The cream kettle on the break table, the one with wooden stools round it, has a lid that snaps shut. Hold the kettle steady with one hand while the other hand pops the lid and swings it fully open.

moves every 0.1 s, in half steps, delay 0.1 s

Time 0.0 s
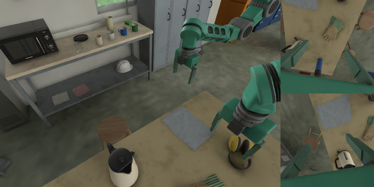C545 R550632411500600500554500416104e629589457 L563617308500600500554500416104e649574342

hold
B500497500
B500488501
B499475502
B499463502
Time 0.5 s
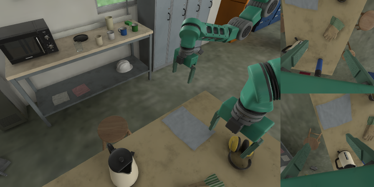C545 R548632413500600500555500416104e628589459 L562617310500600500555500416104e648574344

B498453502
B498445503
B498439504
B498437504
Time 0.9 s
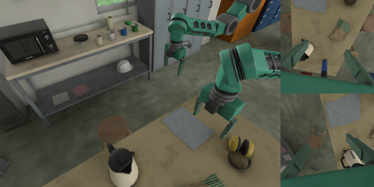C545 R537632431500600500555500417104e618589475 L552617328500600500555500417104e639574360

B498435504
B498436504
B499441503
B499448503
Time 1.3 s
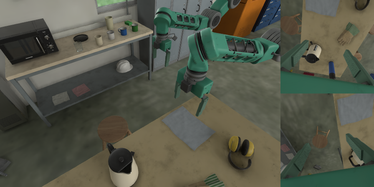C545 R522632453500600500556500417104e603589499 L538617351500600500556500417104e625574384

B499457503
B499467502
B499478501
B499489500
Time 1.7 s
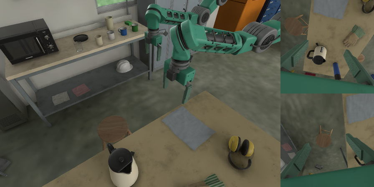C545 R512632467500600500557500418104e591589515 L529617365500600500557500418104e615574400

hold
hold
hold
hold
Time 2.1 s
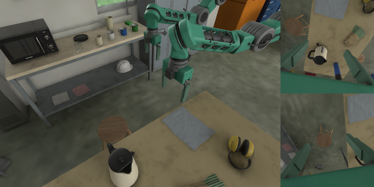C545 R512632468500600500557500418104e590589517 L529617366500600500557500418104e613574402

hold
E505496
E527481
E558458
E588435
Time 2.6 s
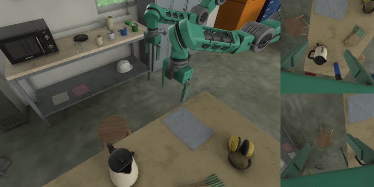C545 R512632468500600500557500418104e590589517 L528617366500600500557500418104e613574402

E603424
E598428
E572447
hold
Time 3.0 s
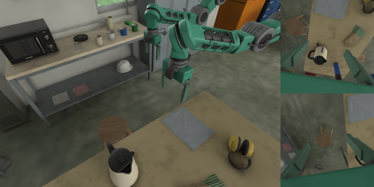C545 R512632468500600500557500418104e590589517 L528617366500600500557500418104e613574402

hold
hold
hold
hold
hold
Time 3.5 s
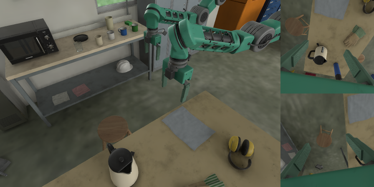C545 R512632468500600500557500418104e590589517 L528617366500600500557500418104e613574402

hold
R493500499500494503460 L497498494497506500460
R484500499503488506460 L494496486493512502460
R472500498505480510460 L489494476492520503460
R465500497507472513500 L485492469487526505500
R456498494509466517500 L482488461483532503500
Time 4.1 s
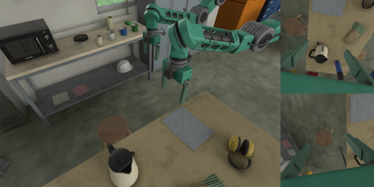C545 R509632468497600501563503422103e589589516 L527616363499600496550497414104e613574402

R447494492512462519460 L480486457480536503460
R440492487513456521460 L476482453479542502460
R437490485515452522500 L476478450476544502460
R437488482516450524500 L473476450473546499467
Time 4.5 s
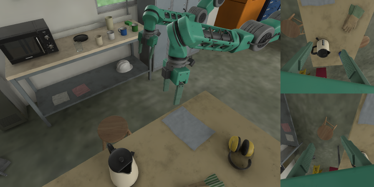C545 R499631466483598506580517442070e586589514 L523614355494599485528487405076e611572401

R439484478518450522500 L475474451473546499500
R437480473518450522500 L472470451473546496500
R438478469518452522500 L473470453473544496500
R442476465518452522500 L472468457473544496500
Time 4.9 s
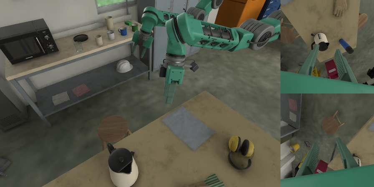C545 R486629462466594509590535476048e582589511 L518608345488595470496470405043e610571401

R444474460519452521500e485490483 L473466458473544494500e500502500
R447472458520450522500e491492492 L471462458471544492500e494486497
R448470453520452522500e496498493 L469462460471544492500e496482499
R450468448520452522500e484496482 L468460464471544492500
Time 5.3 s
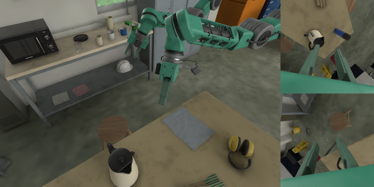C545 R475623454450586507586549512048e579588507 L512602336481589458467454418043e608569400

R450466445522452521500 L469460468471544492500
R455462440522452523500 L468456470470542491500
R460464437522452523500 L467456471469542490500
R466464432520454522500 L467456474470542488500
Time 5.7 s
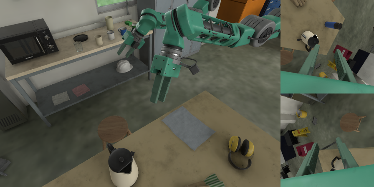C545 R465617444436577500568556546048e576587503 L506593329471580448442442442043e608567400

R466458429520454525500 L465454478469542490500
R470458424520454525500 L465450478469540490500
R477458423520454525500 L464450483467540488500
R479454417519454526500 L463446484466540490500
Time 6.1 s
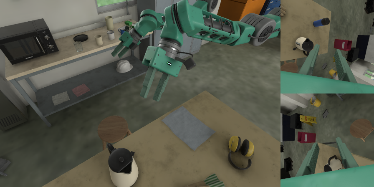C545 R458609429426567489540556573048e573586499 L499584325461571441425439475043e607565399

R485454414519454529500 L463446490464542488500
R489450413519456529500 L464444491464540488500
R492448410518456531500 L462440494463540490500
R497442407516456532500 L462440497462538491500
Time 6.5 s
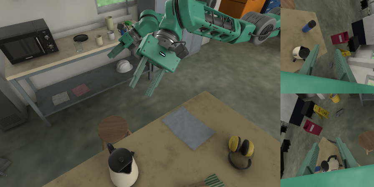C545 R455600412421555473504549587048e570584495 L492573322450560438418444512043e606563398

R505444405515458534500 L463438501459538491500
R509440406514460535500 L465436505459536491500
R512436406514460535500 L463432507456536491500
R519434408514462538500 L465430508456534491500
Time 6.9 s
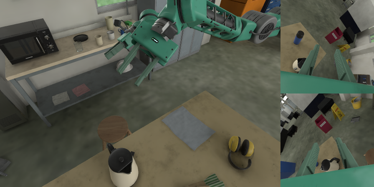C545 R455588393420540455468535588048e568582490 L484561322437547438422458547043e606562398

R522430410511464541500 L468430511455532493500
R525434419508468538500 L475430512457528495500
R525436430505474535500 L478438512462524497500
R521446443505480530500 L482446510466520498500
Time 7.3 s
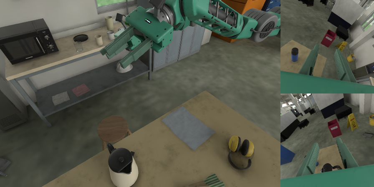C545 R459574375425524439440515579048e566579485 L478547324426531441434481573043e605561398

R519456454502484524500 L486456509472516498500
R515466470500488517500 L493470507479510499500
R511480480500492511500 L494478506486506500500
hold
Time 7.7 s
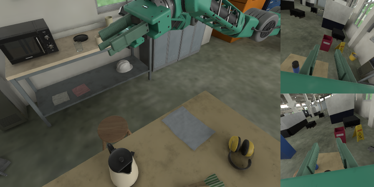C545 R463565366429513431430502572048e565577482 L475537326420521444443498582043e606560398

R501496496 L499496501
R500500500500500500500
L500500500
hold
R500502500 L500502500
R500506500 L500506500
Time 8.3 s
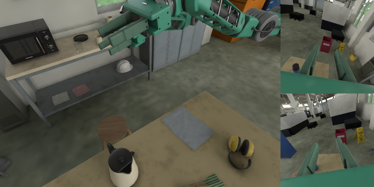C545 R463564365430511429429500570048e565576482 L475536326419519445444500583043e606560398

R500514500 L500514500
R500520500 L500518500
L500514500
hold
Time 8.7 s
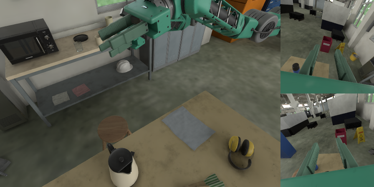C545 R463566365430511429429500570048e565577482 L475538326419519445444500583043e606561398

hold
hold
hold
hold
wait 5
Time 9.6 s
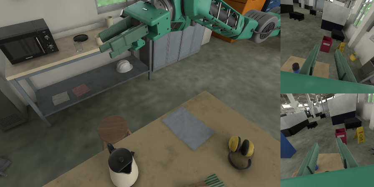C545 R463567365430511429429500570048e566577482 L475539326419519445444500583043e606562398

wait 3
R500502500 L500502500
R500506500 L500506500
R500514500e500514500 L500512500e500514500
R500520500e500522500 L500520500e500522500
R500528500e500530500 L500528500e500530500
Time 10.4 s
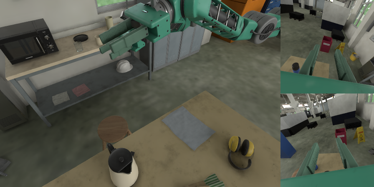C545 R463568364430511429429500570048e566578482 L475541326419519445444500583043e606563398

R500530500e500534500 L500532500e500534500
R500540500e500540500 L500540500e500540500
R500548500e500544500 L500548500e500544500
R500552500e501546501 L500552500e501548501
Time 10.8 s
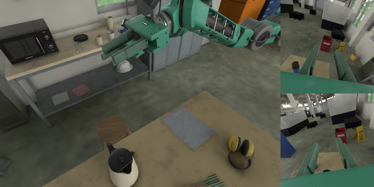C545 R463576364430511429429500570048e566585482 L475548326419519445444500583043e606570398

R500552500e501548501 L500552500e501548501
R500550500e500548500 L500550500e501548501
R500548500e500546500 L500546500e500546500
R500544500e500544500 L500544500e500544500
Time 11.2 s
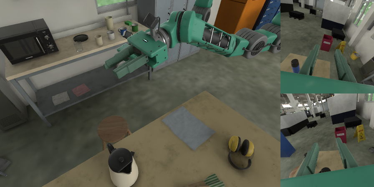C545 R463586364430511429429500570048e566595482 L475559326419519445444500583043e606579398

R500544500e500544500 L500544500e500544500
R500546500e500544500 L500544500e500544500
R500542500e500542500 L500542500e500542500
R500540500e500542500 L500538500e500542500
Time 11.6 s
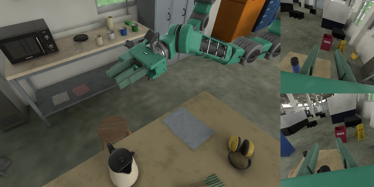C545 R463595364430511429429500570048e566603482 L475567326419519445444500583043e606588398

R500542500e500544500 L500542500e500544500
R500544500e500544500 L500542500e500544500
R500544500e500544500 L500544500e500544500
R500542500e500542500 L500542500e500542500
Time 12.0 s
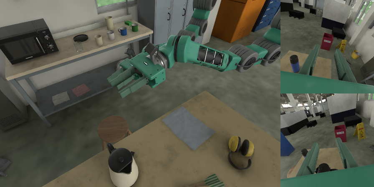C545 R463604364430511429429500570048e566612482 L475576326419519445444500583043e606597398

R500542500e500542500 L500542500e500542500
R500542500e500542500 L500542500e500542500
R500542500e500542500 L500544500e500542500
R500542500e500542500 L500544500e500542500
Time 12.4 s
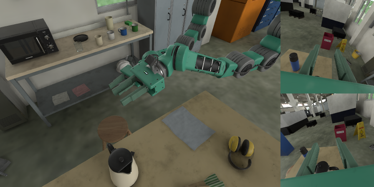C545 R463612364430511429429500570048e566621482 L475584326419519445444500583043e606605398

R500540500e500540500 L500540500e500540500
R500540500e500540500 L500538500e500540500
R500540500e500540500 L500538500e500540500
R500540500e500540500 L500540500e500540500
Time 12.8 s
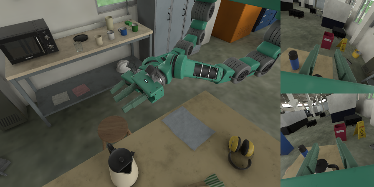C545 R463620364430511429429500570048e566629482 L475593326419519445444500583043e606614398

R500538500e500540500 L500540500e500540500
R500540500e500540500 L500540500e500540500
R500538500e500540500 L500538500e500538500
R500540500e500538500 L500538500e500538500
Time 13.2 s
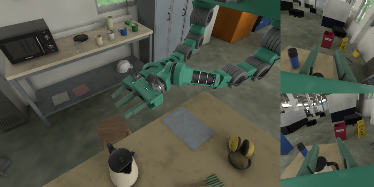C545 R463628364430511429429500570048e566637482 L475601326419519445444500583043e606622398

R500540500e500538500 L500540500e500540500
R500538500e500538500 L500538500e500538500
R500536500e500538500 L500536500e500538500
R500536500e500538500 L500536500e500538500
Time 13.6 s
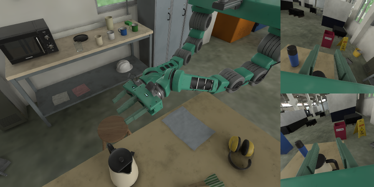C545 R463636365430511429429500570048e566645482 L475608326419519445444500583043e606629398

R500538500e500538500 L500540500e500538500
R500538500e500538500 L500538500e500536500
R500538500e500536500 L500536500e500536500
R500534500e500536500 L500534500e500536500
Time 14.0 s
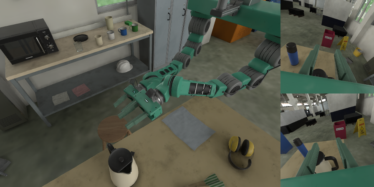C545 R463644364430511429429500570048e566652482 L475616326419519445444500583043e606637398

R500536500e500536500 L500536500e500536500
R500536500e500536500 L500538500e500536500
R500536500e500534500 L500536500e500536500
R500534500e500534500 L500534500e500536500
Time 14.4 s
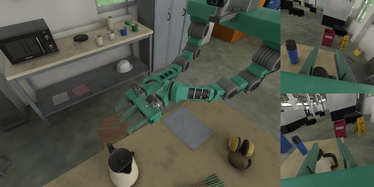C545 R463651364430511429429500570048e566659482 L475623326419519445444500583043e606644398

R500536500e500536500 L500534500e500534500
R500534500e500536500 L500534500e500534500
R500536500e500536500 L500536500e500536500
R500534500e500534500 L500536500e500536500
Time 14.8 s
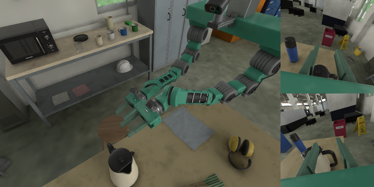C545 R463658364430511429429500570048e566667482 L475630326419519445444500583043e606651398

R500534500e500534500 L500532500e500534500
R500530500e500534500 L500532500e500532500
R500528500e500532500 L500528500e497532500
R500520500e499528499 L500520500e499526499
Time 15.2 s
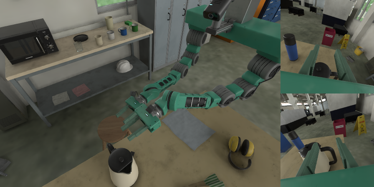C545 R463664364430511429429500570048e566673482 L475637326419519445444500583043e606658398

R500512500e499518499 L500512500e497518500
Le499508499
hold
hold
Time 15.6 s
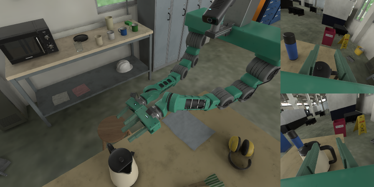C545 R463666364430511429429500570048e566677482 L475639326419519445444500583043e606662398

hold
R500504500
R500508500e500506500 L500508500e500506500
R500520500e500518500 L500520500e499518501
R500532500e500530500 L500534500e500530500
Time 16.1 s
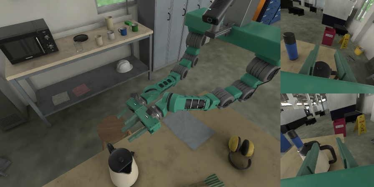C545 R463667364430511429429500570048e566678482 L475639326419519445444500583043e606662398

R500546500e501538501 L500546500e501538501
R500542500e501536501 L500544500e501538501
R500538500e501534501 L500538500e501536501
R500532500e500532500 L500530500e500532500
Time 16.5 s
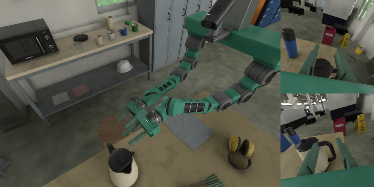C545 R463675364430511429429500570048e566684482 L475647326419520445444500583043e606669398

R500532500e500532500 L500530500e499532501
R500534500e500534500 L500534500e500532500
R500532500e500532500 L500532500e500532500
R500530500e500532500 L500530500e500530500
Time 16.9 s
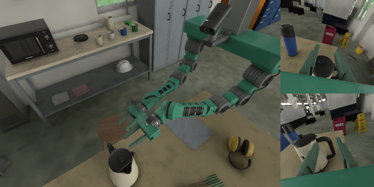C545 R463681364430511429429500570048e566691482 L475654326419519445444500583043e606676398

R500528500e500530500 L500528500e497532500
R500530500e500532500 L500530500e500532500
R500534500e500532500 L500534500e499534501
R500534500e500534500 L500534500e500532500
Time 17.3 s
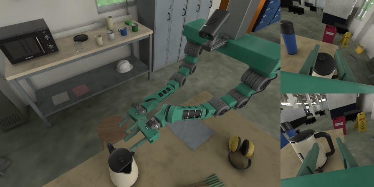C545 R463687364430511429429500570048e566697482 L475660326419519445444500583043e606682398

R500534500e500534500 L500534500e500532500
R499530501e500532500 L500530500e499532501
R499530501e500532500 L500532500e500532500
R500532500e500532500 L500532500e500532500
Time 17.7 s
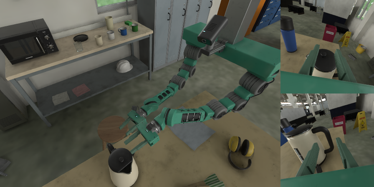C545 R463694364430511429429500570048e566704482 L475666326419519445444500583043e606689398

R500532500e500532500 L500532500e499532501
R500532500e500532500 L500532500e500532500
R500532500e500532500 L500530500e499532501
R500532500e500532500 L500532500e499532501
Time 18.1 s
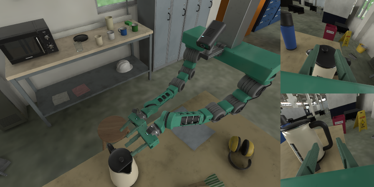C545 R463700365430511429429500570048e566710482 L475673326419519445444500583043e606695398

R500528500e500532497 L500530500e499530501
R500520500e500528497 L500522500e497526500
Re500518497 Le497516500
hold
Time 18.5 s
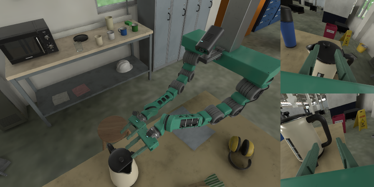C545 R463706365430511429429500570048e566716482 L475679326419519445444500583043e606701398

hold
R500502500
hold
hold
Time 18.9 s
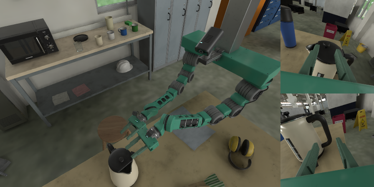C545 R463706364430511429429500570048e565717482 L475678326419519445444500583043e606702398

R494500494 L496502499
R485500486 L491502495
R475496474 L484502491
R467494466 L478498485
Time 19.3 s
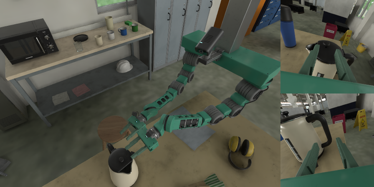C545 R462706363430511429429500570048e564716481 L474679326419519445444500583043e605701398

R459488459500498500500 L475498482
R456490456 L473498480
R456494456 L474504481
R458502454 L475508482
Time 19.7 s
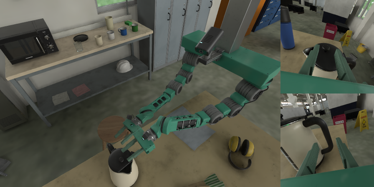C545 R454704356431511429428500570048e558709474 L469679323419519445444500583043e602697396

R461506457 L478514485
R464506463 L481512488
R469506468 L486510489
R477506475 L488508492
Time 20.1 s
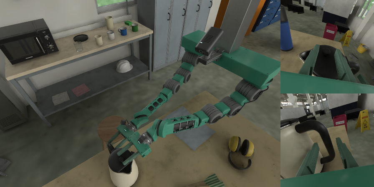C545 R446705347431511429428500570048e551698465 L465681320419519445444500583043e599692394

R485504483 L491506495
R491502489 L494504497
hold
R499502499
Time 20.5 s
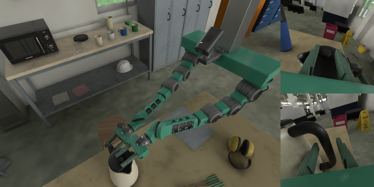C545 R443705343431511429428500570048e547691461 L463682318419519445444500583043e598690393

hold
hold
hold
R500500500500500500460 L500500500501500499460
R500500500500500500460 L500500500501500499460
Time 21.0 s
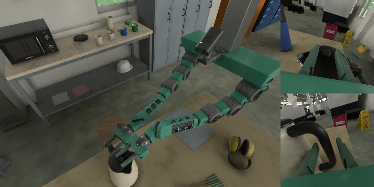C545 R442706343431511429428500570048e547691461 L463682318419519445444500583043e598690393

R500500500500500500460 L500500500500500500460
L500502500500500500460
hold
R500500500500500500460
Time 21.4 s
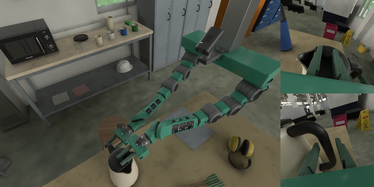C545 R442706343431511429428500570040e547691461 L463682318419520445444500583024e598690393

R499500501500500500464
hold
hold
hold
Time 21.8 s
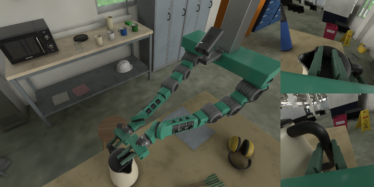C545 R442706343431511429428500570024e547690461 L463682318419520445444500583023e598690393

hold
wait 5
R500502503504500504500 L499498504497500497500
R500504503510500507500 L499496504494500494500
R499506501513500510500 L497492503488500492500
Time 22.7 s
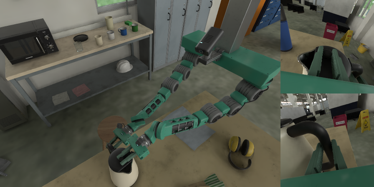C545 R442706343431511429428499570023e547691461 L463682318419520445444500583023e597690393

R499508501512500508500 L497488503483500489500
R499508501510500507500 L494480506476500485500
L493470510468502481500
L490462513461502477500
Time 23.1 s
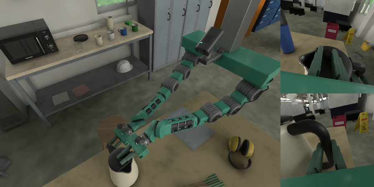C545 R442706343430512429428494570023e546689461 L463681318420521443444510582023e597688393

L489454514454502473500
R504504496 L485446516453502472500
L482440519451502473500
L479440522451504476500
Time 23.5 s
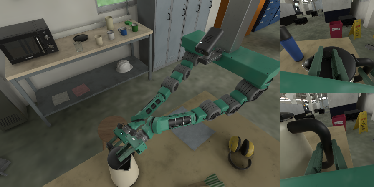C545 R442707344430513430429494570025e546690461 L461679321423520439450540577022e595684395

L478444523451504476500
L477450528453506474500e483484515
L477450530451506473500
L474454533454506473500
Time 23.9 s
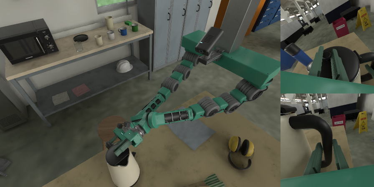C545 R442707344430513430429494570028e546690461 L458674324426517435462570561021e592680398

L471456533454508473500e485478516
R504494490 L470460535454508473500e485484516
L470464538457508473500e485484516
L471466539461508477500e488476516
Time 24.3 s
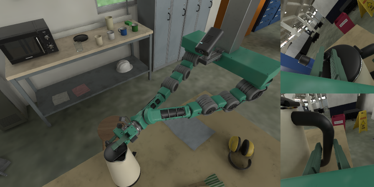C545 R441708345430513430429495571031e546690461 L454672328427512433481591538017e589678400

L473472535465508478500e489482514
L475476532473508482500e490490513
L478478529478508488500e492490512
L481478526484506491500e495488509
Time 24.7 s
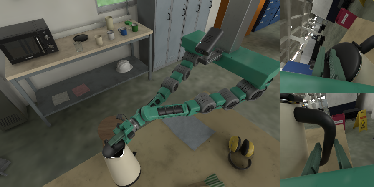C545 R441708345429514431430496571034e546691461 L451671332427510433498599517014e587676402

L484478523489506495500e496486507
L485480522
hold
L486480517
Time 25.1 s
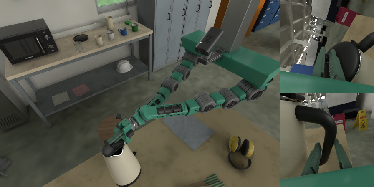C545 R441709346429514431430496571035e546691461 L450670334427509433503599510012e587675402

hold
hold
hold
R512484481510496515500 L492480514500504503500
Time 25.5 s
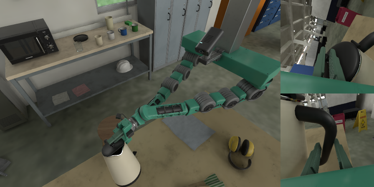C545 R441709346429514431430496571035e546691461 L450671334427509433503599510012e587675402

R514484483513496518500 L495482511503504506500
R515484481517496519500 L500484506506504508500
R517482483520496522500 L504486501510506512500
R517480483523496525500 L510488498513506515500
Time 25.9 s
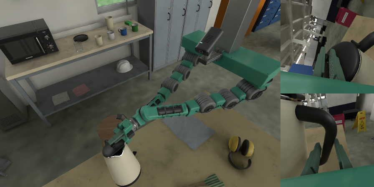C545 R441709346429514431430492571035e546691461 L451671333426509433501599512012e588677402

R519482483523496525500 L513492495515506517500
R519482483525496526500 L514494494517504517500
R519482483525498529500 L515496493519504518500
R518480481526498530500 L515498493517504519500
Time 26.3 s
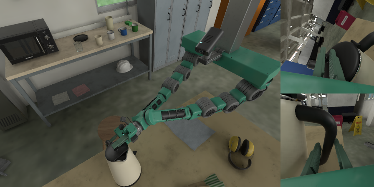C545 R442708346427515433431478569035e548692461 L456673329425509435492597523012e591685400

R519482483525498529500 L514500491517506519500
R519484483525496526500 L513502493517506517500
R517486485522498523500 L511502494516504515500
R512488490517498519500 L508500497513502512500
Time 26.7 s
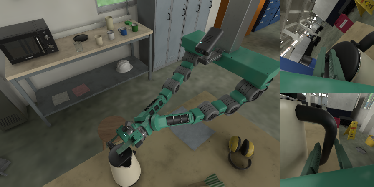C545 R444707346425515436436461566035e549693460 L461677324423509437482592535012e595692398

R510492493516498515500 L506498497510502510500
R506494494510498510500 L501496499504502507500
R503500497506500506500 L499496499502500504500
R500504500 L499498499
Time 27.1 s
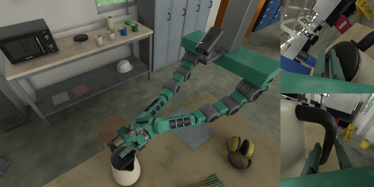C545 R445707346424515437439452563035e550694461 L464680322423509437476588542012e597696397

R499506501 L499500499
R499506501504500501500
L497500497
hold
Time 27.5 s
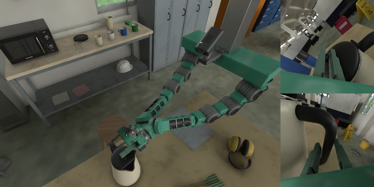C545 R445707346424514437439452563035e551695461 L464680322423509437476587542012e598697397

hold
L497500497500500500530
hold
hold
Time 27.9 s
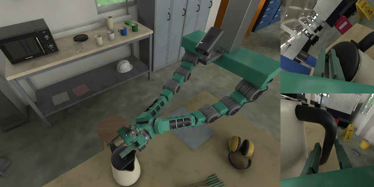C545 R445707346424515437439452563035e551695461 L464680322423509437476587542012e598697397

hold
hold
hold
R499506501
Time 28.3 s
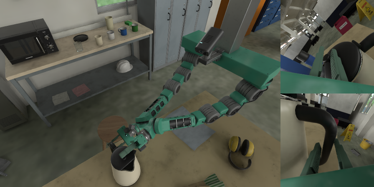C545 R445707346424515437439452563035e550695461 L464678322423508437475588542022e598697397

hold
hold
L493526502
L497524500510500501500
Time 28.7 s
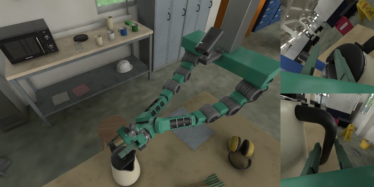C545 R444707346423515437439452563035e550695461 L464677322423507437475588541039e597696397

L499522499521498509500
L500518500534496519500
L500516500547496526500
L500516500556496531500
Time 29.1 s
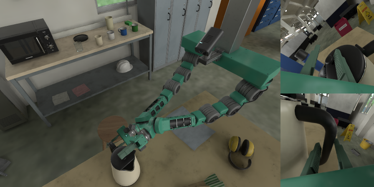C545 R444707346424515437439452563035e550695461 L464677321423509437468580550040e597696396

L504514498560494535500
L504512498563494538500
L506512497563494538500
L504510496556494534500
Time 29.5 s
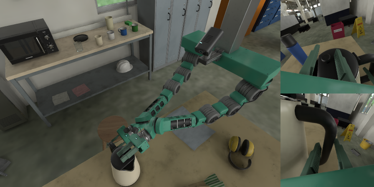C545 R444707346424515437439452563035e550695461 L464679321422516439451545575042e597696395

L503510497547496528500
L503510500536496523500
L503508500524498515500
L501508501514498508500
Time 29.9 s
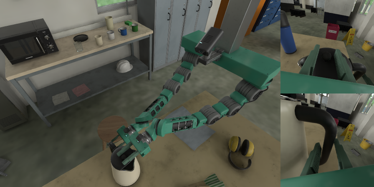C545 R444707346424515437439452563035e550695461 L465681320420519443443507582042e598696394

hold
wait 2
L501500501500500500460
L501500501500500500460
L500500500500500500460
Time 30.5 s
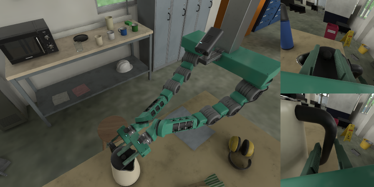C545 R444707346424515437439452563035e550695461 L465682320420520443442499581042e598697394

hold
L501502501500500500464
L501502501
hold
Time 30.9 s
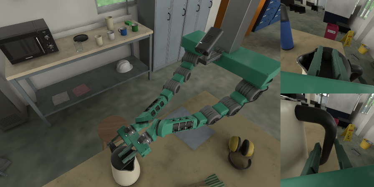C545 R444707346424515437439452563035e550695461 L465681320420520443442499581024e598697394

hold
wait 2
R500512503507500504500 L503498503499500499500
R500520503510500507500 L503494503497500497500
R499526504513500510500 L503486503494502494500
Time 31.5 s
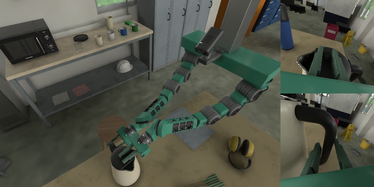C545 R444707346424515437439452563035e550695461 L465681320420520443442500581023e598697394

R499532507514500511500 L503478503491502492500
R499538507517502514500 L501468501488502492500
R497544509520502514500 L501460501487500493500
R497550509522502512500 L501450501486500495500
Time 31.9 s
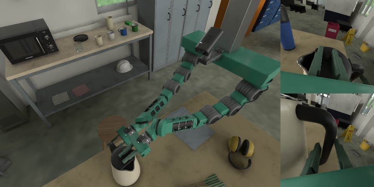C545 R444707346424513437440450562036e550695461 L465681320421522443442504582023e597695394

R497554509520502511500 L501442501487500496500
R497556509521502509500 L503436500487500499500
R499556507 L504432496487500502500
R499556507 L506428494489502503500
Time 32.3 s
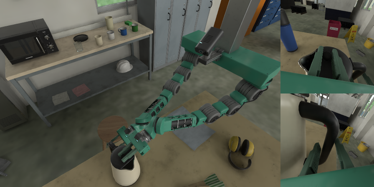C545 R444708346423512437442447562038e550696460 L465681321423525442443512581023e596693394

R497556509521502506500 L506424494489500503500
hold
L515478490497498503500
hold
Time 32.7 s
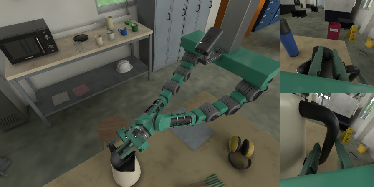C545 R444708344424512436442445560038e550696460 L463674321422523441444517581022e595690395

hold
hold
R495548517513504501500 L510476493489498497500
R496540513510504498500 L504476498479498491500
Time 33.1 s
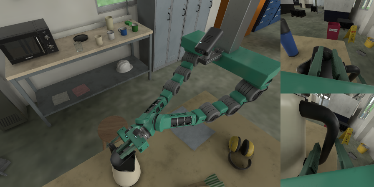C545 R444708344424511437442445560038e550696460 L463674321422523442444517582022e595690394

R497530511503504494500 L497476503468498484500
R497524509495502490500 L493480507463498478500
R499516504488500486500 L489482509455498474500
R500510503484500482500 L486486512451500470500
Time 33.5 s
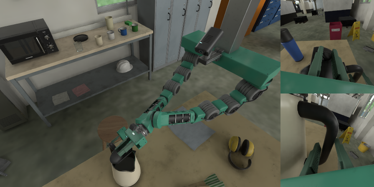C545 R444708345424512437441449562037e550696460 L461671324424521439448536577022e594687396

R499506501480500481500 L483488512448500467500
R499502501478500479500 L483490512447500466500
R497502500478500479500 L483494512447500466500
R497500500478500479500 L482496513448502465500
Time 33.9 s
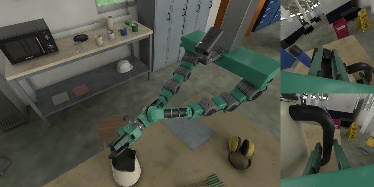C545 R445708345426512434435466568030e550697461 L458668328427516434461569561023e591681399

R499502501480500484500 L482500513452502466500
R499500501483502486500 L482502513455502466500
R497502503488502489500 L485504513460504470500
R496500502493500493500 L486504512462504473500
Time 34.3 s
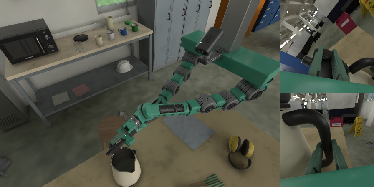C545 R445709344427511433432485571024e550698461 L454667332428512431480591537023e588676402

L487504507470504477500e493496504
R496500502499500499500 L489504506474502481500e492500503
L490504505480502484500e494500503
L492502503484502488500e494494503
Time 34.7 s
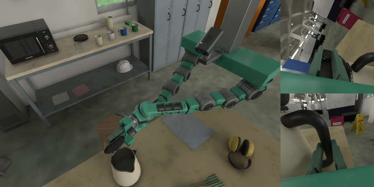C545 R445709345427511432431490572023e549698461 L451667335428509431494598519023e587675403

L494502503488500492500e499494501
hold
hold
hold
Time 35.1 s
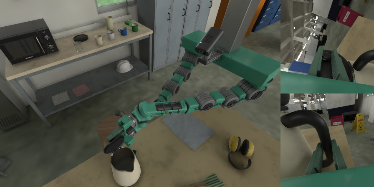C545 R445709345427512432431491572023e549698462 L450667336429508430499599512023e586674404

R500492497503500503525 L497500500497500497519
hold
hold
hold
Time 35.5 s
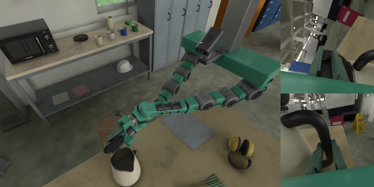C545 R445709345427512432431491572024e549698462 L450667336429508430500599512023e586673404

L497502497
hold
hold
hold
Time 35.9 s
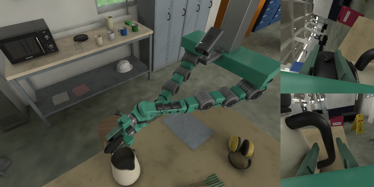C545 R444708345427511432431490572048e549698461 L450667336429508430500599511042e586673404

hold
hold
hold
R500500500
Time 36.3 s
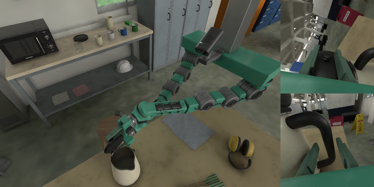C545 R445708345427512432431490572048e549698461 L450667336429508430501599511042e586673404

hold
hold
R501502499
hold
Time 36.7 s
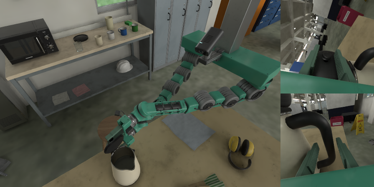C545 R445709345427511432431490572048e549698461 L450667336429508430501599511042e586673404

hold
hold
hold
R509498508500500500524 L513498512500500500530
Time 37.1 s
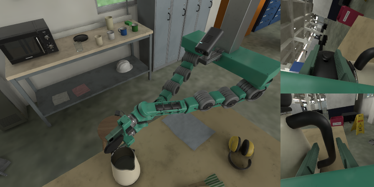C545 R445709344427511432431490572048e550698461 L450667336429508430501599511042e586673404

R520496519 L526498525
R535498533 L544500544
R544498544e535570541 L555496555e536590526
R547494555e540576548 L567490566501502499500e543590530
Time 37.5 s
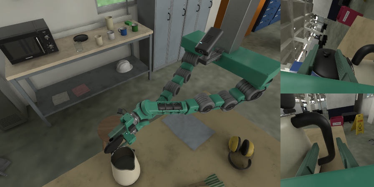C545 R448708348427511432431490572051e553704465 L454667340429508430501599511049e589682406

R546490565 L573486572504504496500e545578531
R540488568501502499500 L571482570507504496500
R531492563 L563486562507502496500
R521494548 L545490545504502496500
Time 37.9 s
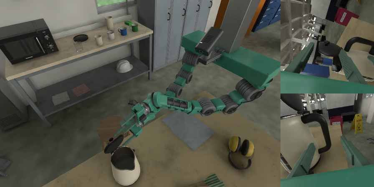C545 R457706360427512433432490572072e561718475 L468665354427512433503599514072e598698412

R512496534 L529490530503502497500
R505496518500500500500 L516494515
R502500507 L506496506
hold
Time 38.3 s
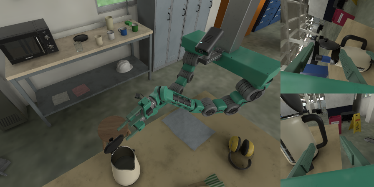C545 R461706368427513433432490572072e564723481 L476663361426515434505599516072e602702415

hold
hold
hold
hold
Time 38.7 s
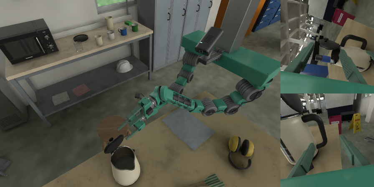C545 R461705368427513433432490572072e564723481 L475663361427515434505599516072e602702415

hold
hold
hold
hold
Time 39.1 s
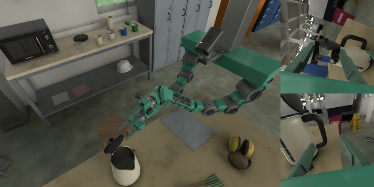C545 R461705368427513433432490572072e564723481 L475663361427515434505599516072e602702415

hold
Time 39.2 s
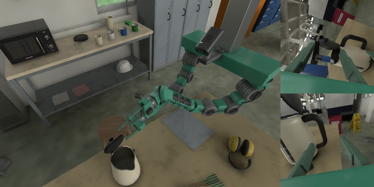C545 R461705368427513433432490572072e564723481 L475663361427515434505599516072e602702415

hold
hold
hold
hold
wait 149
done
